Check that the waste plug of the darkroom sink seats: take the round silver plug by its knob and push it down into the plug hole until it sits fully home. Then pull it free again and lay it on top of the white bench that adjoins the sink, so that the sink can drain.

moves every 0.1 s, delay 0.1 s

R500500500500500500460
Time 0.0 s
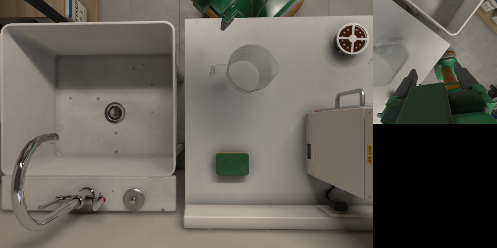C592 R510677319500600499430500571094e539569366

R495500493499500501460
R488500483498500503460
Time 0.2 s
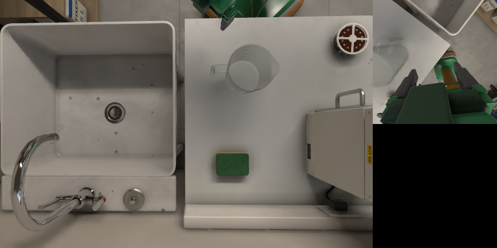C592 R510677319500600499430500571086e539569366

R481500472496500504467
R475500462494500506500
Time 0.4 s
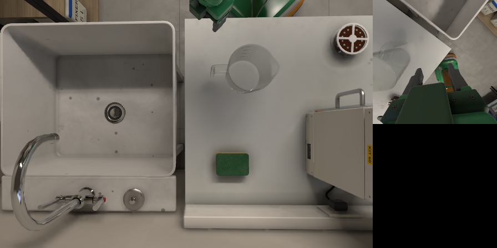C592 R506677313497600497430500571050e537571361

R471501456492500508500
R470502454492500508500
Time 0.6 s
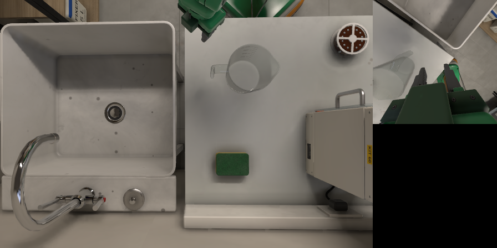C592 R501677305493600493430500571046e536572359

R470500453491500508500
R470501452491500508500
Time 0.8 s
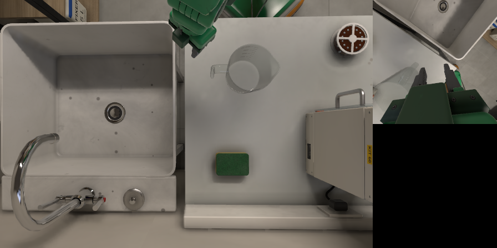C592 R493677293486598486430500571046e533575350

R471503452491500509500
R472503451491500509500
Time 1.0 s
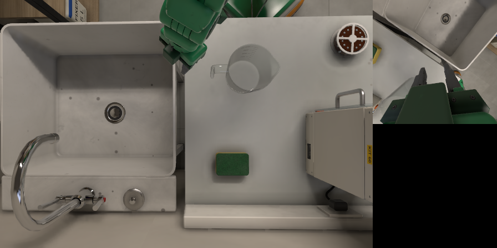C592 R486677283480596481430500571046e531579344

R473504450491498509500
R474505449491496508500
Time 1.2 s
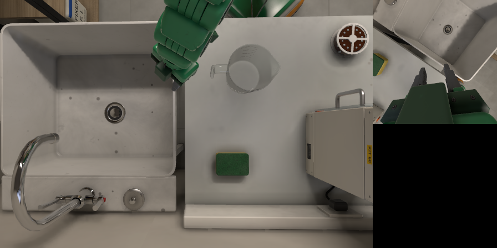C592 R482678275476594477430500571046e531580341

R476505449490495508500
R477508449490494508500
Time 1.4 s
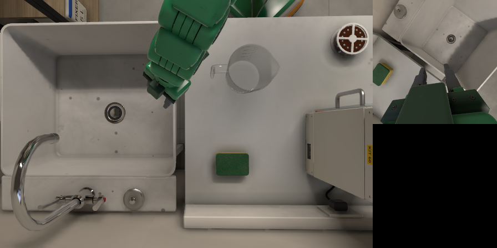C592 R476679264472592471428500569046e528585335

R479509448490493508500
R482510448490493508500
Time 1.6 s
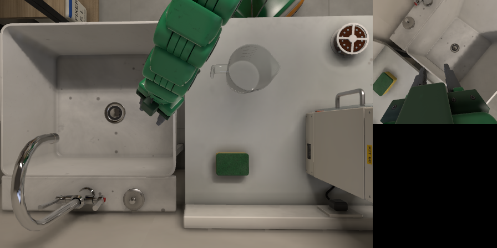C592 R471681253469588464425500566046e525590329

R485512447489493508500
R488514448489493507500
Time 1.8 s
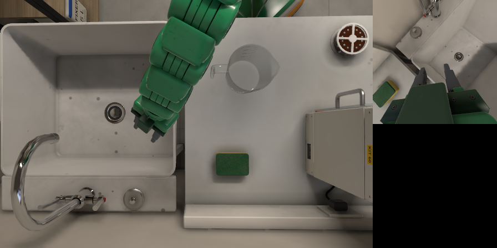C592 R467683242466584457421500562046e522595324

R489515448490493507500
R490515448491493506500
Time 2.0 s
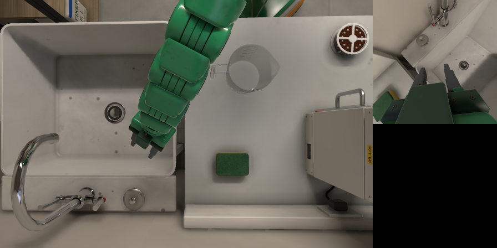C592 R464686228464578448418500557046e518605315

R491519451493494504500
R490518453495494502500
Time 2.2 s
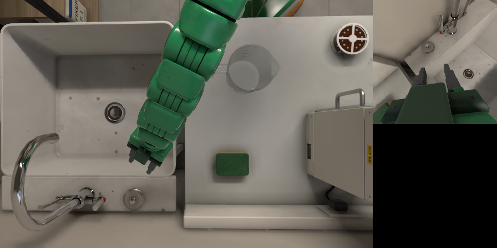C592 R463690220465575445416500554046e517609312

R491523459498494501500
R491522465498495501500
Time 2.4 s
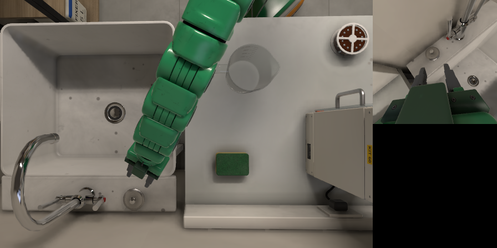C592 R460693210466574442414500550046e513618306

R491521473498497501500
R492520481
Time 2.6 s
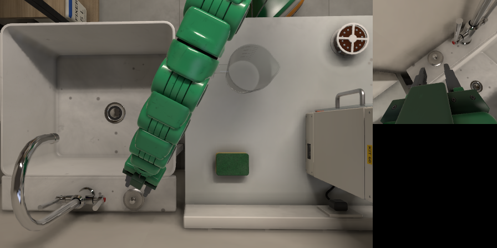C592 R458699203468574441412500548046e510626301

R495512488
R498507495
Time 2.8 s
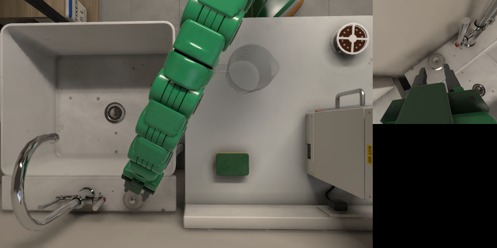C592 R457703199468574440412500547046e508635297

hold
hold
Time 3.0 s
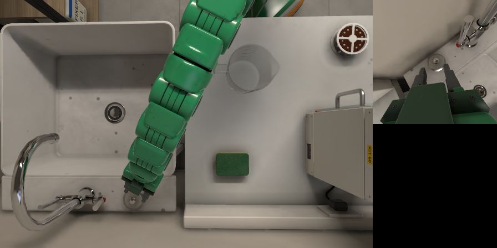C592 R456703199468573440412500547046e508635297

hold
hold
R496506494
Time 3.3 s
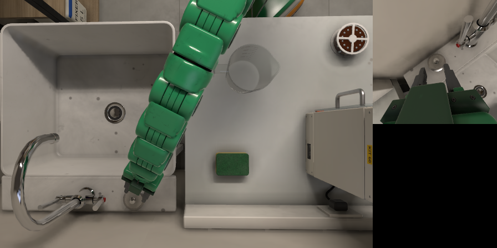C592 R456703199468573440412500547046e508635297

R492513488
R491517486
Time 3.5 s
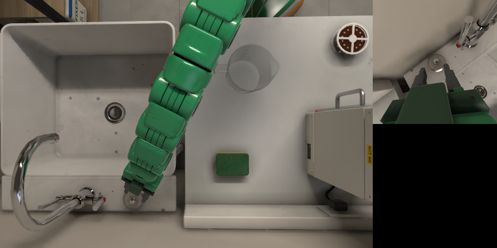C592 R456704198468573440412500547046e508637296

R492518487
R492516488
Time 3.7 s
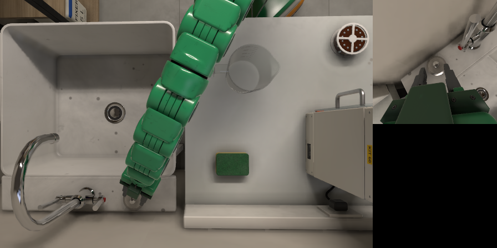C592 R454708195468573440412500547046e506643294

R494513489
R496512492
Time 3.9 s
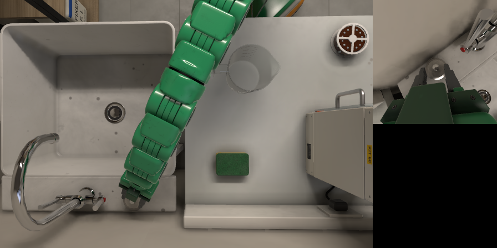C592 R452711192468573440412500547046e504650291

R497507494
R498503497
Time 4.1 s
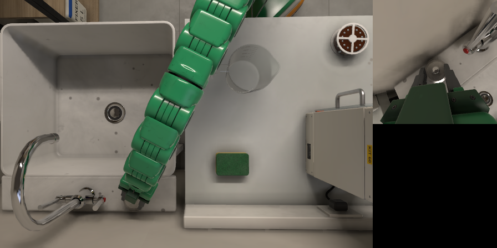C592 R451714190468574440412500547046e504655290

hold
hold
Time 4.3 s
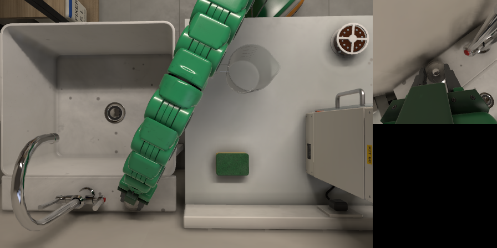C592 R451714189468573440412500547046e503657290

hold
R498501499500500500460
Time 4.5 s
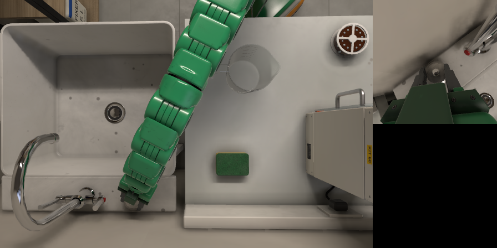C592 R451714190468573440412500547046e503657290

R497501497500500500460
R498501498500500500460
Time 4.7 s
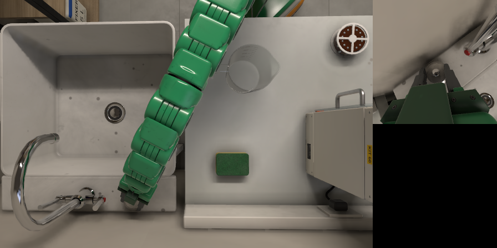C592 R450715189468573440412500547034e503660289

hold
hold
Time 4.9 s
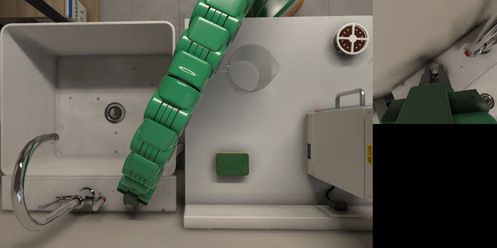C592 R450715189468573440412500547020e503660289

hold
hold
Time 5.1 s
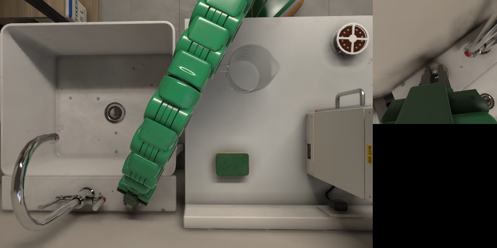C592 R450715189468573440412500547019e503660289

hold
R500499500
hold
R500498499
hold
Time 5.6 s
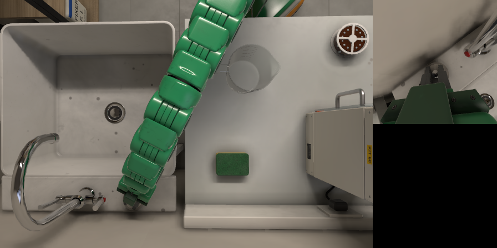C592 R450715189468573440412500547019e503660289

hold
hold
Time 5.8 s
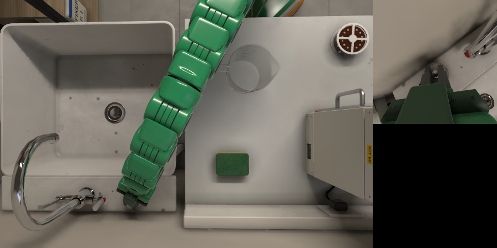C592 R450714189468573440412500547019e503660289

R503493506
R505485513
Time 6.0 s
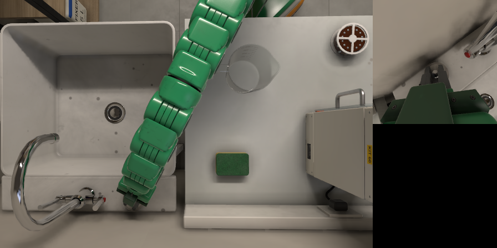C592 R450715189468573440412500547019e503660289

R506480519e501457516
R504481525501501499500e499460520
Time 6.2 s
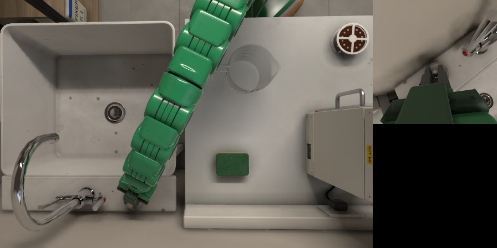C592 R451712191468572439412500547019e504652291

R502484529501501499500
R496486536501502499500
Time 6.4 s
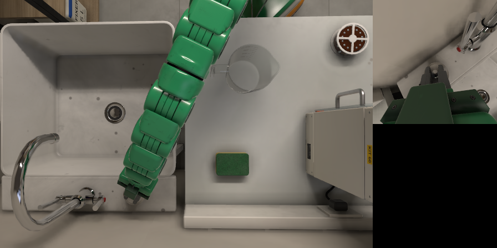C592 R452708196467572439412500548019e504643295

R490491543501504499500
R487495548502505499500
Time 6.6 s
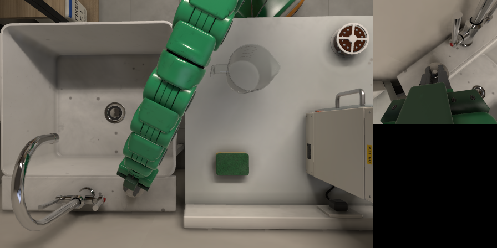C592 R452705203466572439413500549019e505634300

R486496549501505500500
R484504549501505500500
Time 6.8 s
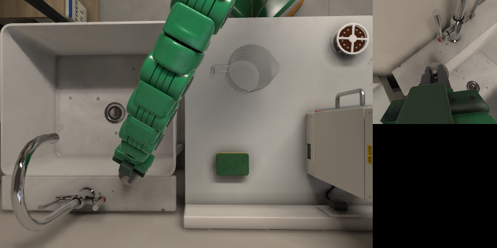C592 R449703214464572441415501552019e504627306

R482510546501506500500
R480520544502506499500
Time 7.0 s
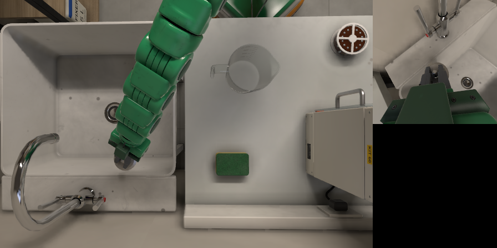C592 R446704224462572442416500555019e504622312

R479526541501506499500
R478531536501505500500
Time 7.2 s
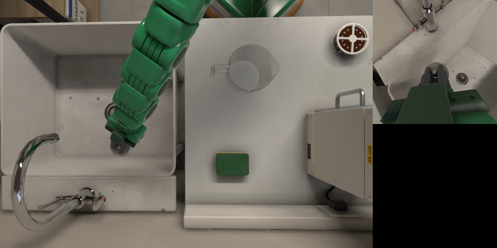C592 R442708234460573444419500559019e501621317

R479535532501505500500
R480539530500505500500
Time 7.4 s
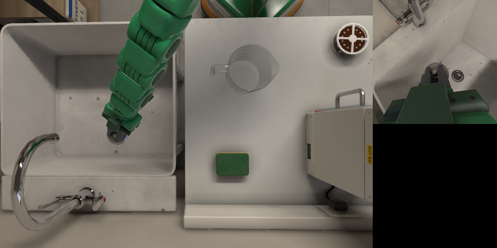C592 R436716244458573447422500562019e496626321

R479539527500504500500
R480540525500504500500
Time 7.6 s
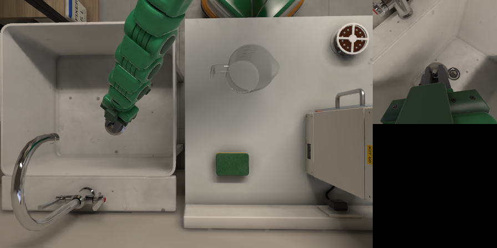C592 R433723249456573448423500564019e494628322

R481542525500504500500
R482544524500504500500
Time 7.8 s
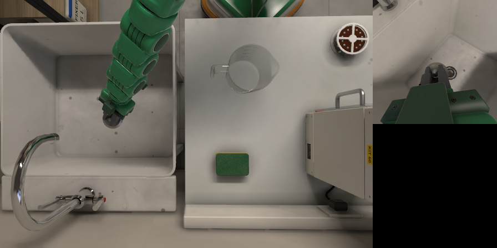C592 R428731254455573449425501566019e489634323

R483544523501504500500
R484543520500504501500
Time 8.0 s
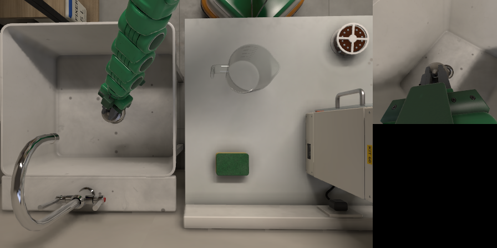C592 R424741259454573450427501568019e485640325

R488545517500503501500
R493544511500502500500
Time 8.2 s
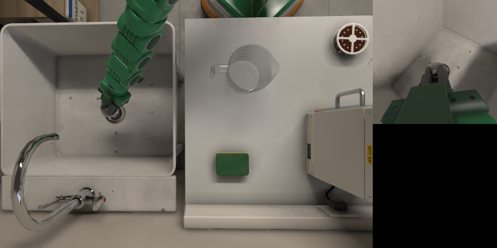C592 R420750263452573452429500571019e482647325

R496538505
R500532502
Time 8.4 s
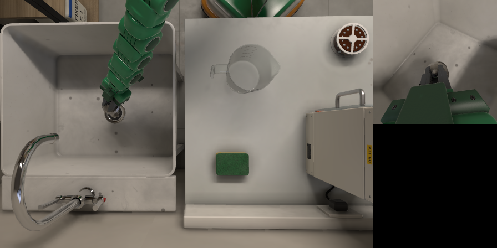C592 R419759266451573453430500572019e479655325

R502526501
R501514500
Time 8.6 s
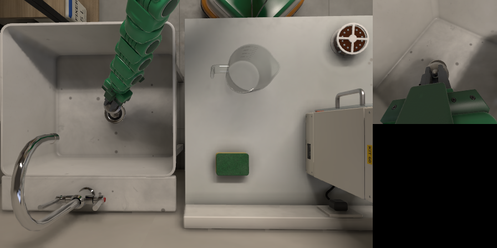C592 R418768267451573453431500572019e477664324

hold
R500501500
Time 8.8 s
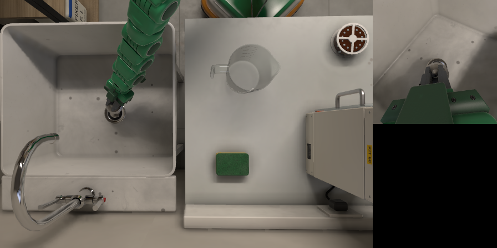C592 R418770267451573453431500572019e477665324

hold
hold
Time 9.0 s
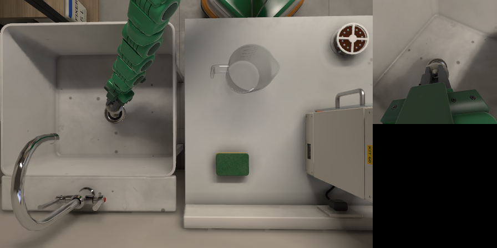C592 R418771267451573453430500572019e477665324

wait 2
R501500500
hold
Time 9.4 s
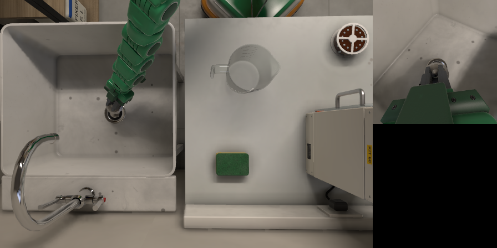C592 R418771267451573453430500572019e477665324

hold
R495508494
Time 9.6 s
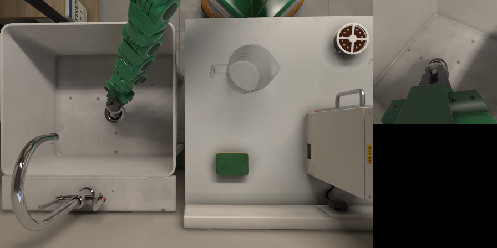C592 R419771267451573453430500572019e477665324

R490517489
R489525487
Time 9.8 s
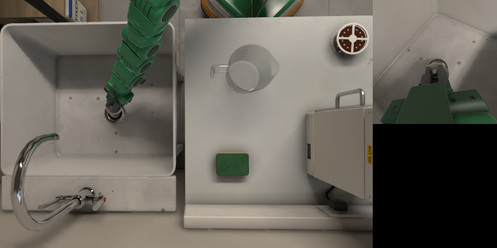C592 R417773265451573453430500572019e477667323

R490528489
R492528492
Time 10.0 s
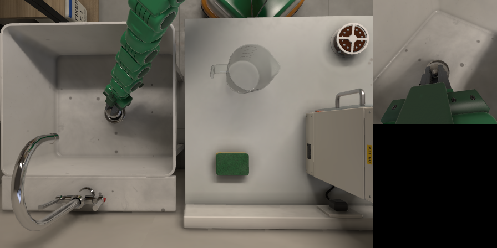C592 R415779262452574453430500572019e475673322

R496527496
R498522498
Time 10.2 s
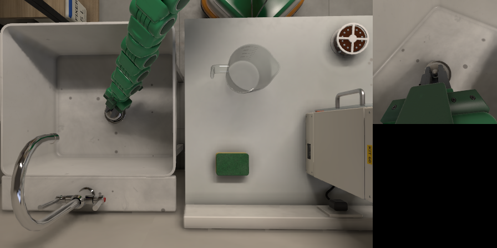C592 R413786261451574453430500572019e474680321

R498518499
R499514500
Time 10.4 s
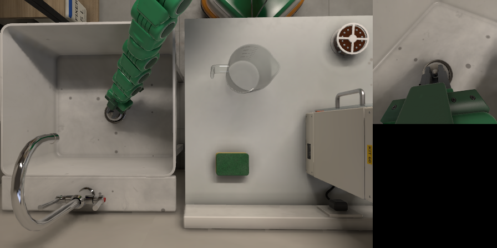C592 R413790260451573453430500572019e474685320

R500509501
R500504501
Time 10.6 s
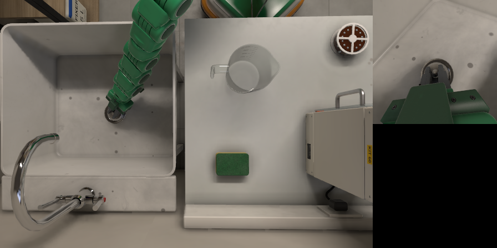C592 R413793260451573453430500572019e474689320

hold
hold
R500504501
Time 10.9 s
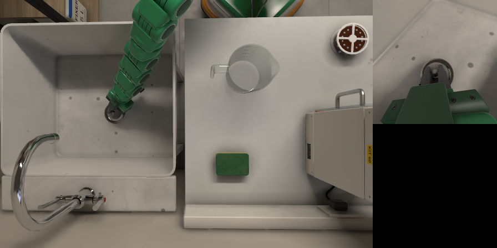C592 R413793260451573452430500572019e474690320

R500505501
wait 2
R500503501501500499515
R500501501
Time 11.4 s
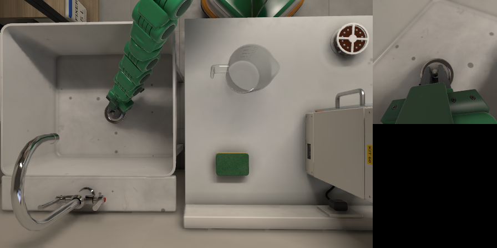C592 R413793260451573452430500572019e474690320

R500499500500500500500
R500498500500500500500
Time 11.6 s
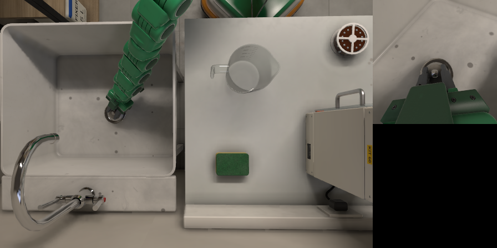C592 R413793260451573453430500572034e473689320

R500498500504500496500
R500499499508500491500
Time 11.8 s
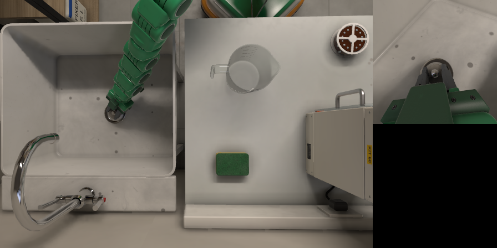C592 R413793260452574453430500572034e473689320

R500500500510501489500
R499500500511501490500
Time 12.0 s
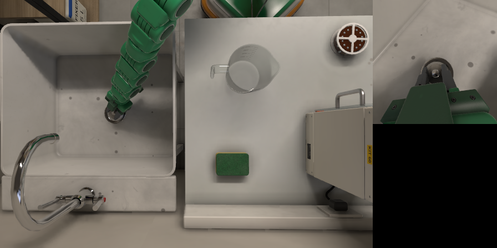C592 R413793260456579457430500572034e473688319

R501502501511500490500
R500501501510500490500
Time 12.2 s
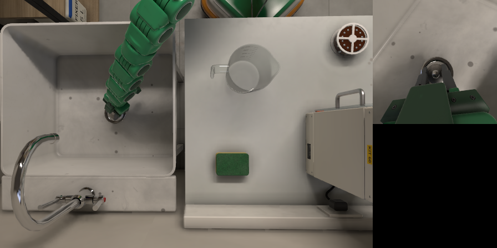C592 R413793260462585464431500572034e473688317

R500501501506500494500
R500500500502500498500
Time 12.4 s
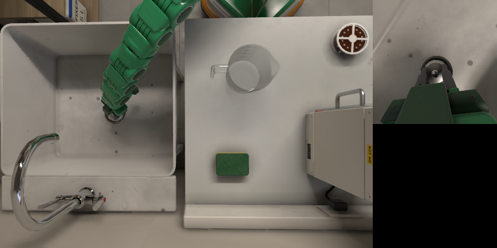C592 R413793260469590470431500572034e472690315

hold
hold
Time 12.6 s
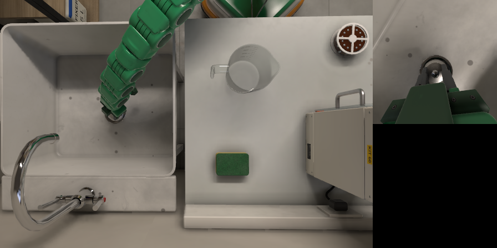C592 R413794260471591472430500572034e471690315

R500499500500500500466
hold
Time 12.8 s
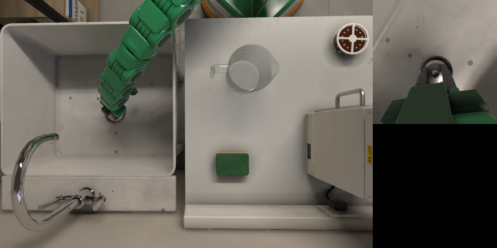C592 R413793260471591472431500572034e471690315

hold
R500500501
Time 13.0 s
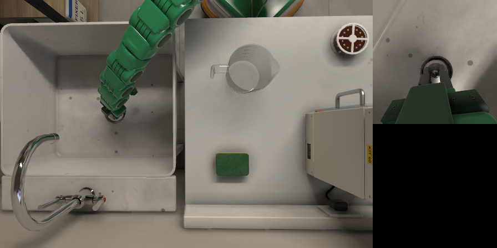C592 R413793260471591472430500572020e471690315

hold
hold
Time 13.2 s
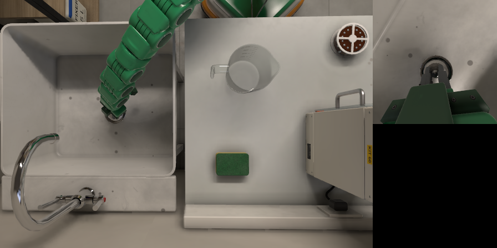C592 R413793260471591472430500572019e471690315

hold
R500490500
R500479500
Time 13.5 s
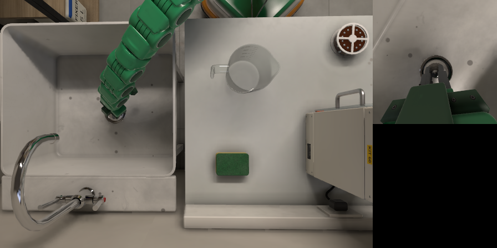C592 R413793260471591472431500572019e471690315

R501467500
R505461503
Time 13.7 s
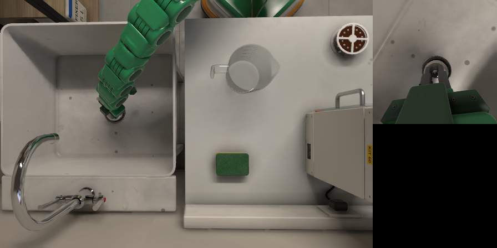C592 R413787260470591471431500572019e471686315

R511456506501499499500
R514453507501498499500
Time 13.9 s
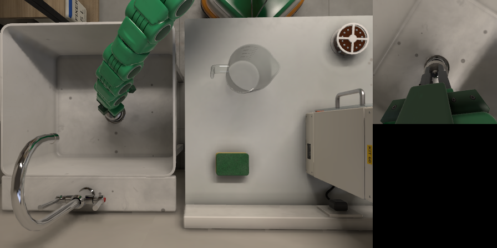C592 R415776262470591471430500572019e473671317

R520456510501497499500
R523457512501497500500
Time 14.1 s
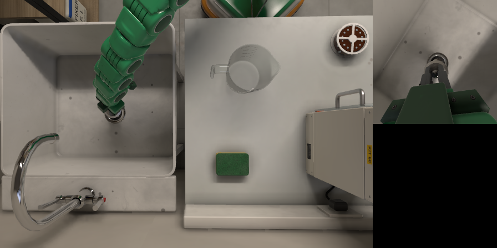C592 R419766264471591470429500570019e475660319

R526458514501497499500
R528458515501497498500
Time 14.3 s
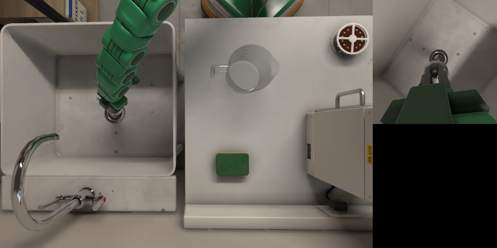C592 R425757267471591470427500569019e478649322

R527457514501497499500
R527457515501496499500
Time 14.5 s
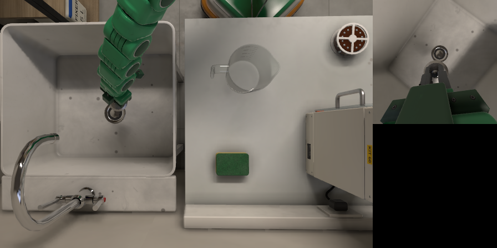C592 R431748270472591469426500567019e482639325

R527457515501496499500
R529457514501497499500
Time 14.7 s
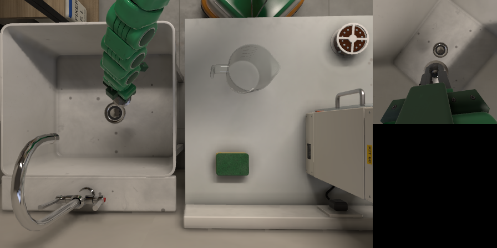C592 R435741272473591469424500565019e483634327

R530459515501497499500
R530460515501496499500
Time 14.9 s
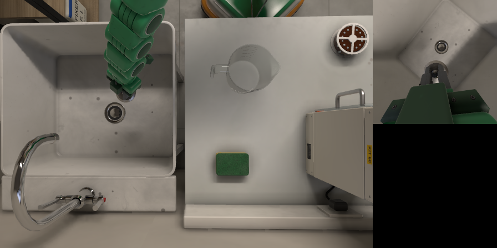C592 R441732275473591468423500564019e488624331

R531460516501496499500
R533463517501497499500
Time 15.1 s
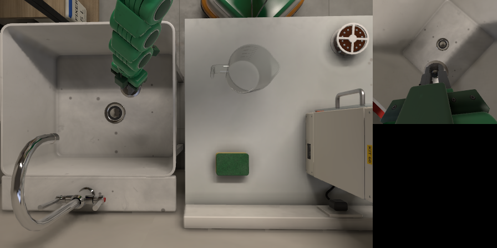C592 R450721280474591467421500561019e496611337

R534463517501497499500
R537467519501496499500
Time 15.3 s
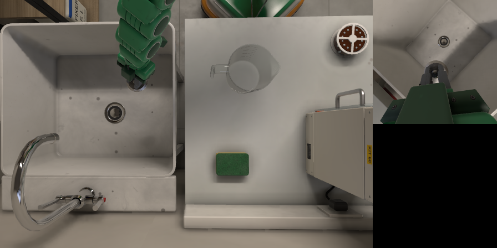C592 R455715282475591467420500560019e499607340

R538468520501496499500
R540473521501497499500
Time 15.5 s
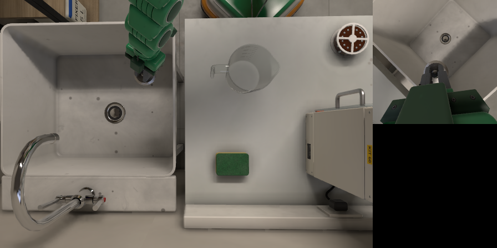C592 R463708287475591466419500558019e506599345

R542477521501497499500
R544481522501496499500
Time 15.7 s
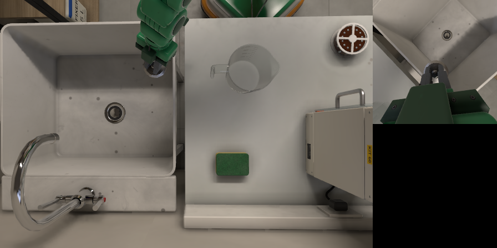C592 R474701292476591466417499556019e516590352

R546487524501496499500
R547490524501497499500
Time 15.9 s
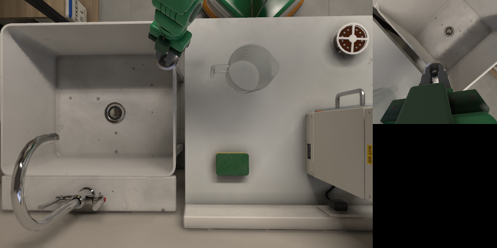C592 R481698296477591465416499554019e520588355

R546495523501497498500
R544496521
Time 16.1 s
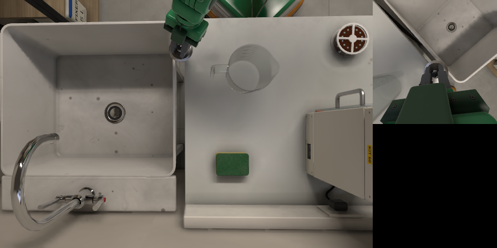C592 R491697301478591465415499553019e527584359

R539505519
R531515516
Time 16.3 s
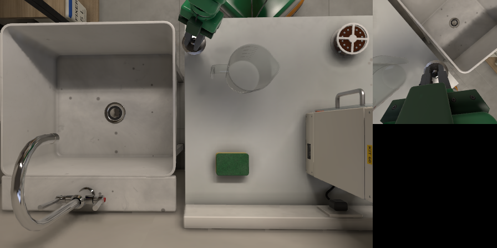C592 R500696305479591464414500552019e534582363

R521522511
R511524506
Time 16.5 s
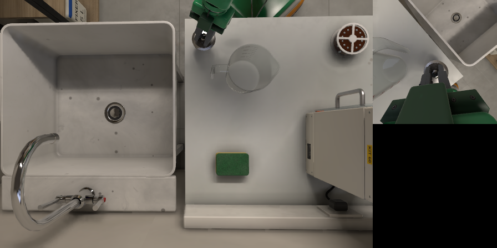C592 R506700308479591465414500552019e539582364

R506523504
R502519501
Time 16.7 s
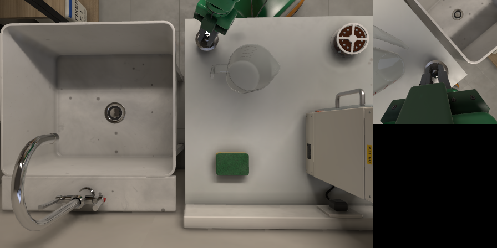C592 R508707309480591465414500551019e538587361

R500514500
R500510501
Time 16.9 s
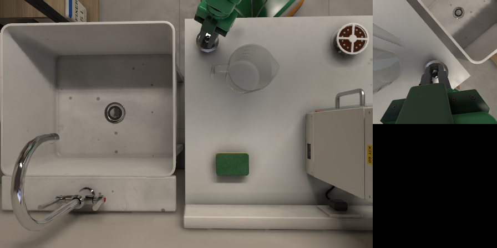C592 R508710309480591465414500551019e538588360

hold
R500501500
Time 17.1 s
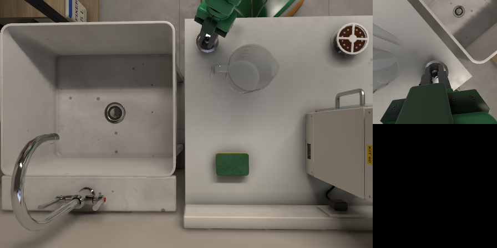C592 R508711309480591465414500551019e537589358

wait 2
R500501499500500500527
R500500499
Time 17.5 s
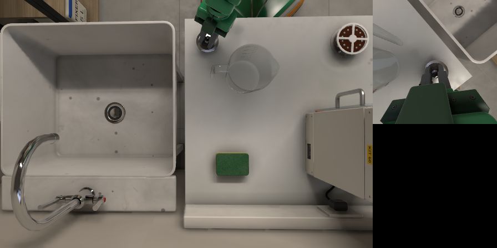C592 R508711310480591465414500551019e537589358

hold
hold
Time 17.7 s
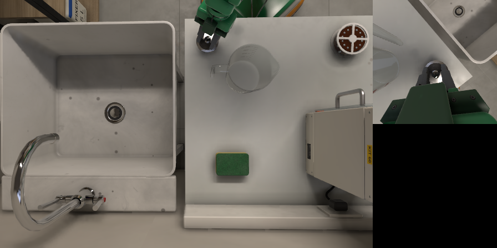C592 R508711309480592465414500551045e537590358

hold
R500498500
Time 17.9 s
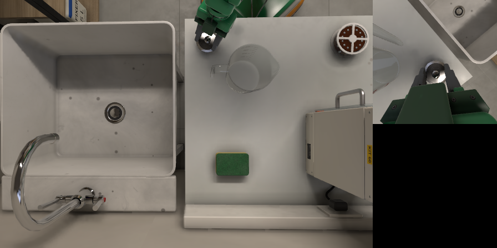C592 R508711309480592465414500551046e537590358

R500494500
R500484500
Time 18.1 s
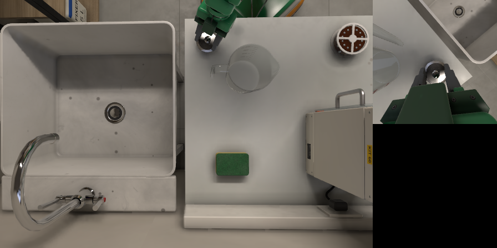C592 R508711309480591465414500551046e537589358

R500474500
R500464500
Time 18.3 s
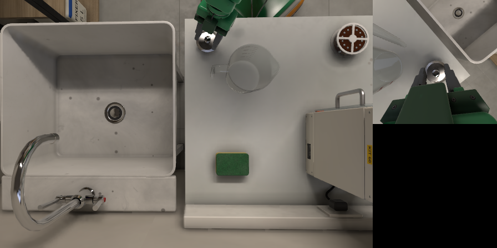C592 R508707309479591465414500551046e538587360

R499459500
R500458500
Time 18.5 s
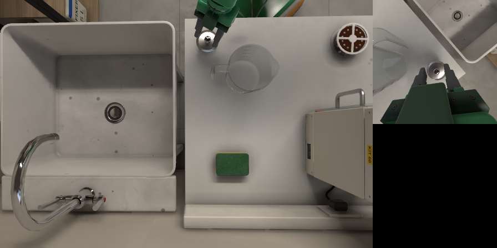C592 R508698309479591465414500551046e540583364

R500461499
R500466499
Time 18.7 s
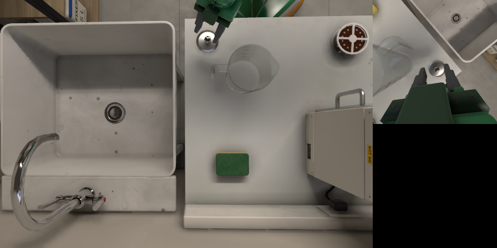C592 R508690310480591465414500551046e543578369

R500475500
R500488500
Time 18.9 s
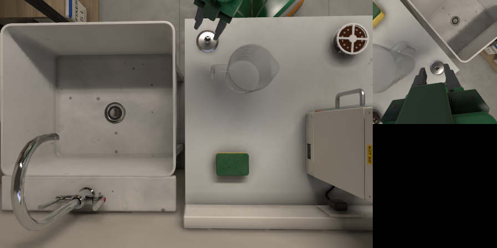C592 R508682309479591465414500551046e545574373

hold
hold
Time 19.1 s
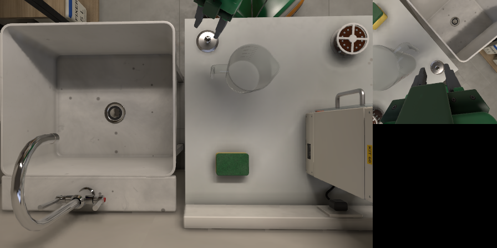C592 R508681309480591465414500551046e546572374

hold
hold
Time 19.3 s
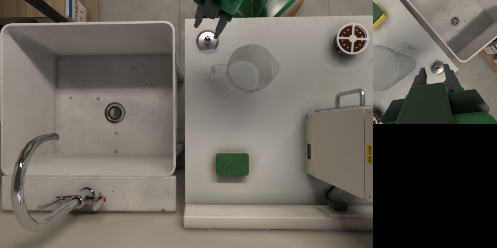C592 R508681309480591465414500551046e546572374

hold
hold
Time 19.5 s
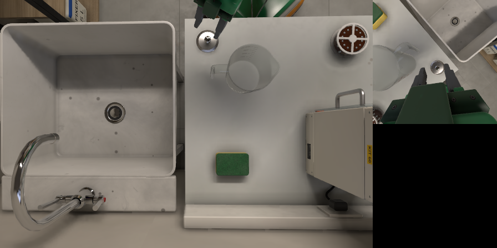C592 R508681309480591465414500551046e546572374

hold
hold
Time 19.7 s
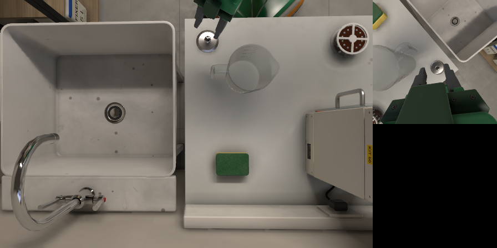C592 R508681309480591465414500551046e546572374

hold
hold
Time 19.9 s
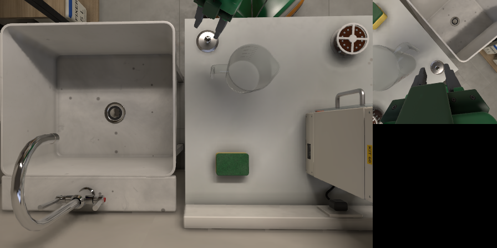C592 R508681309480591465414500551046e546572374

done
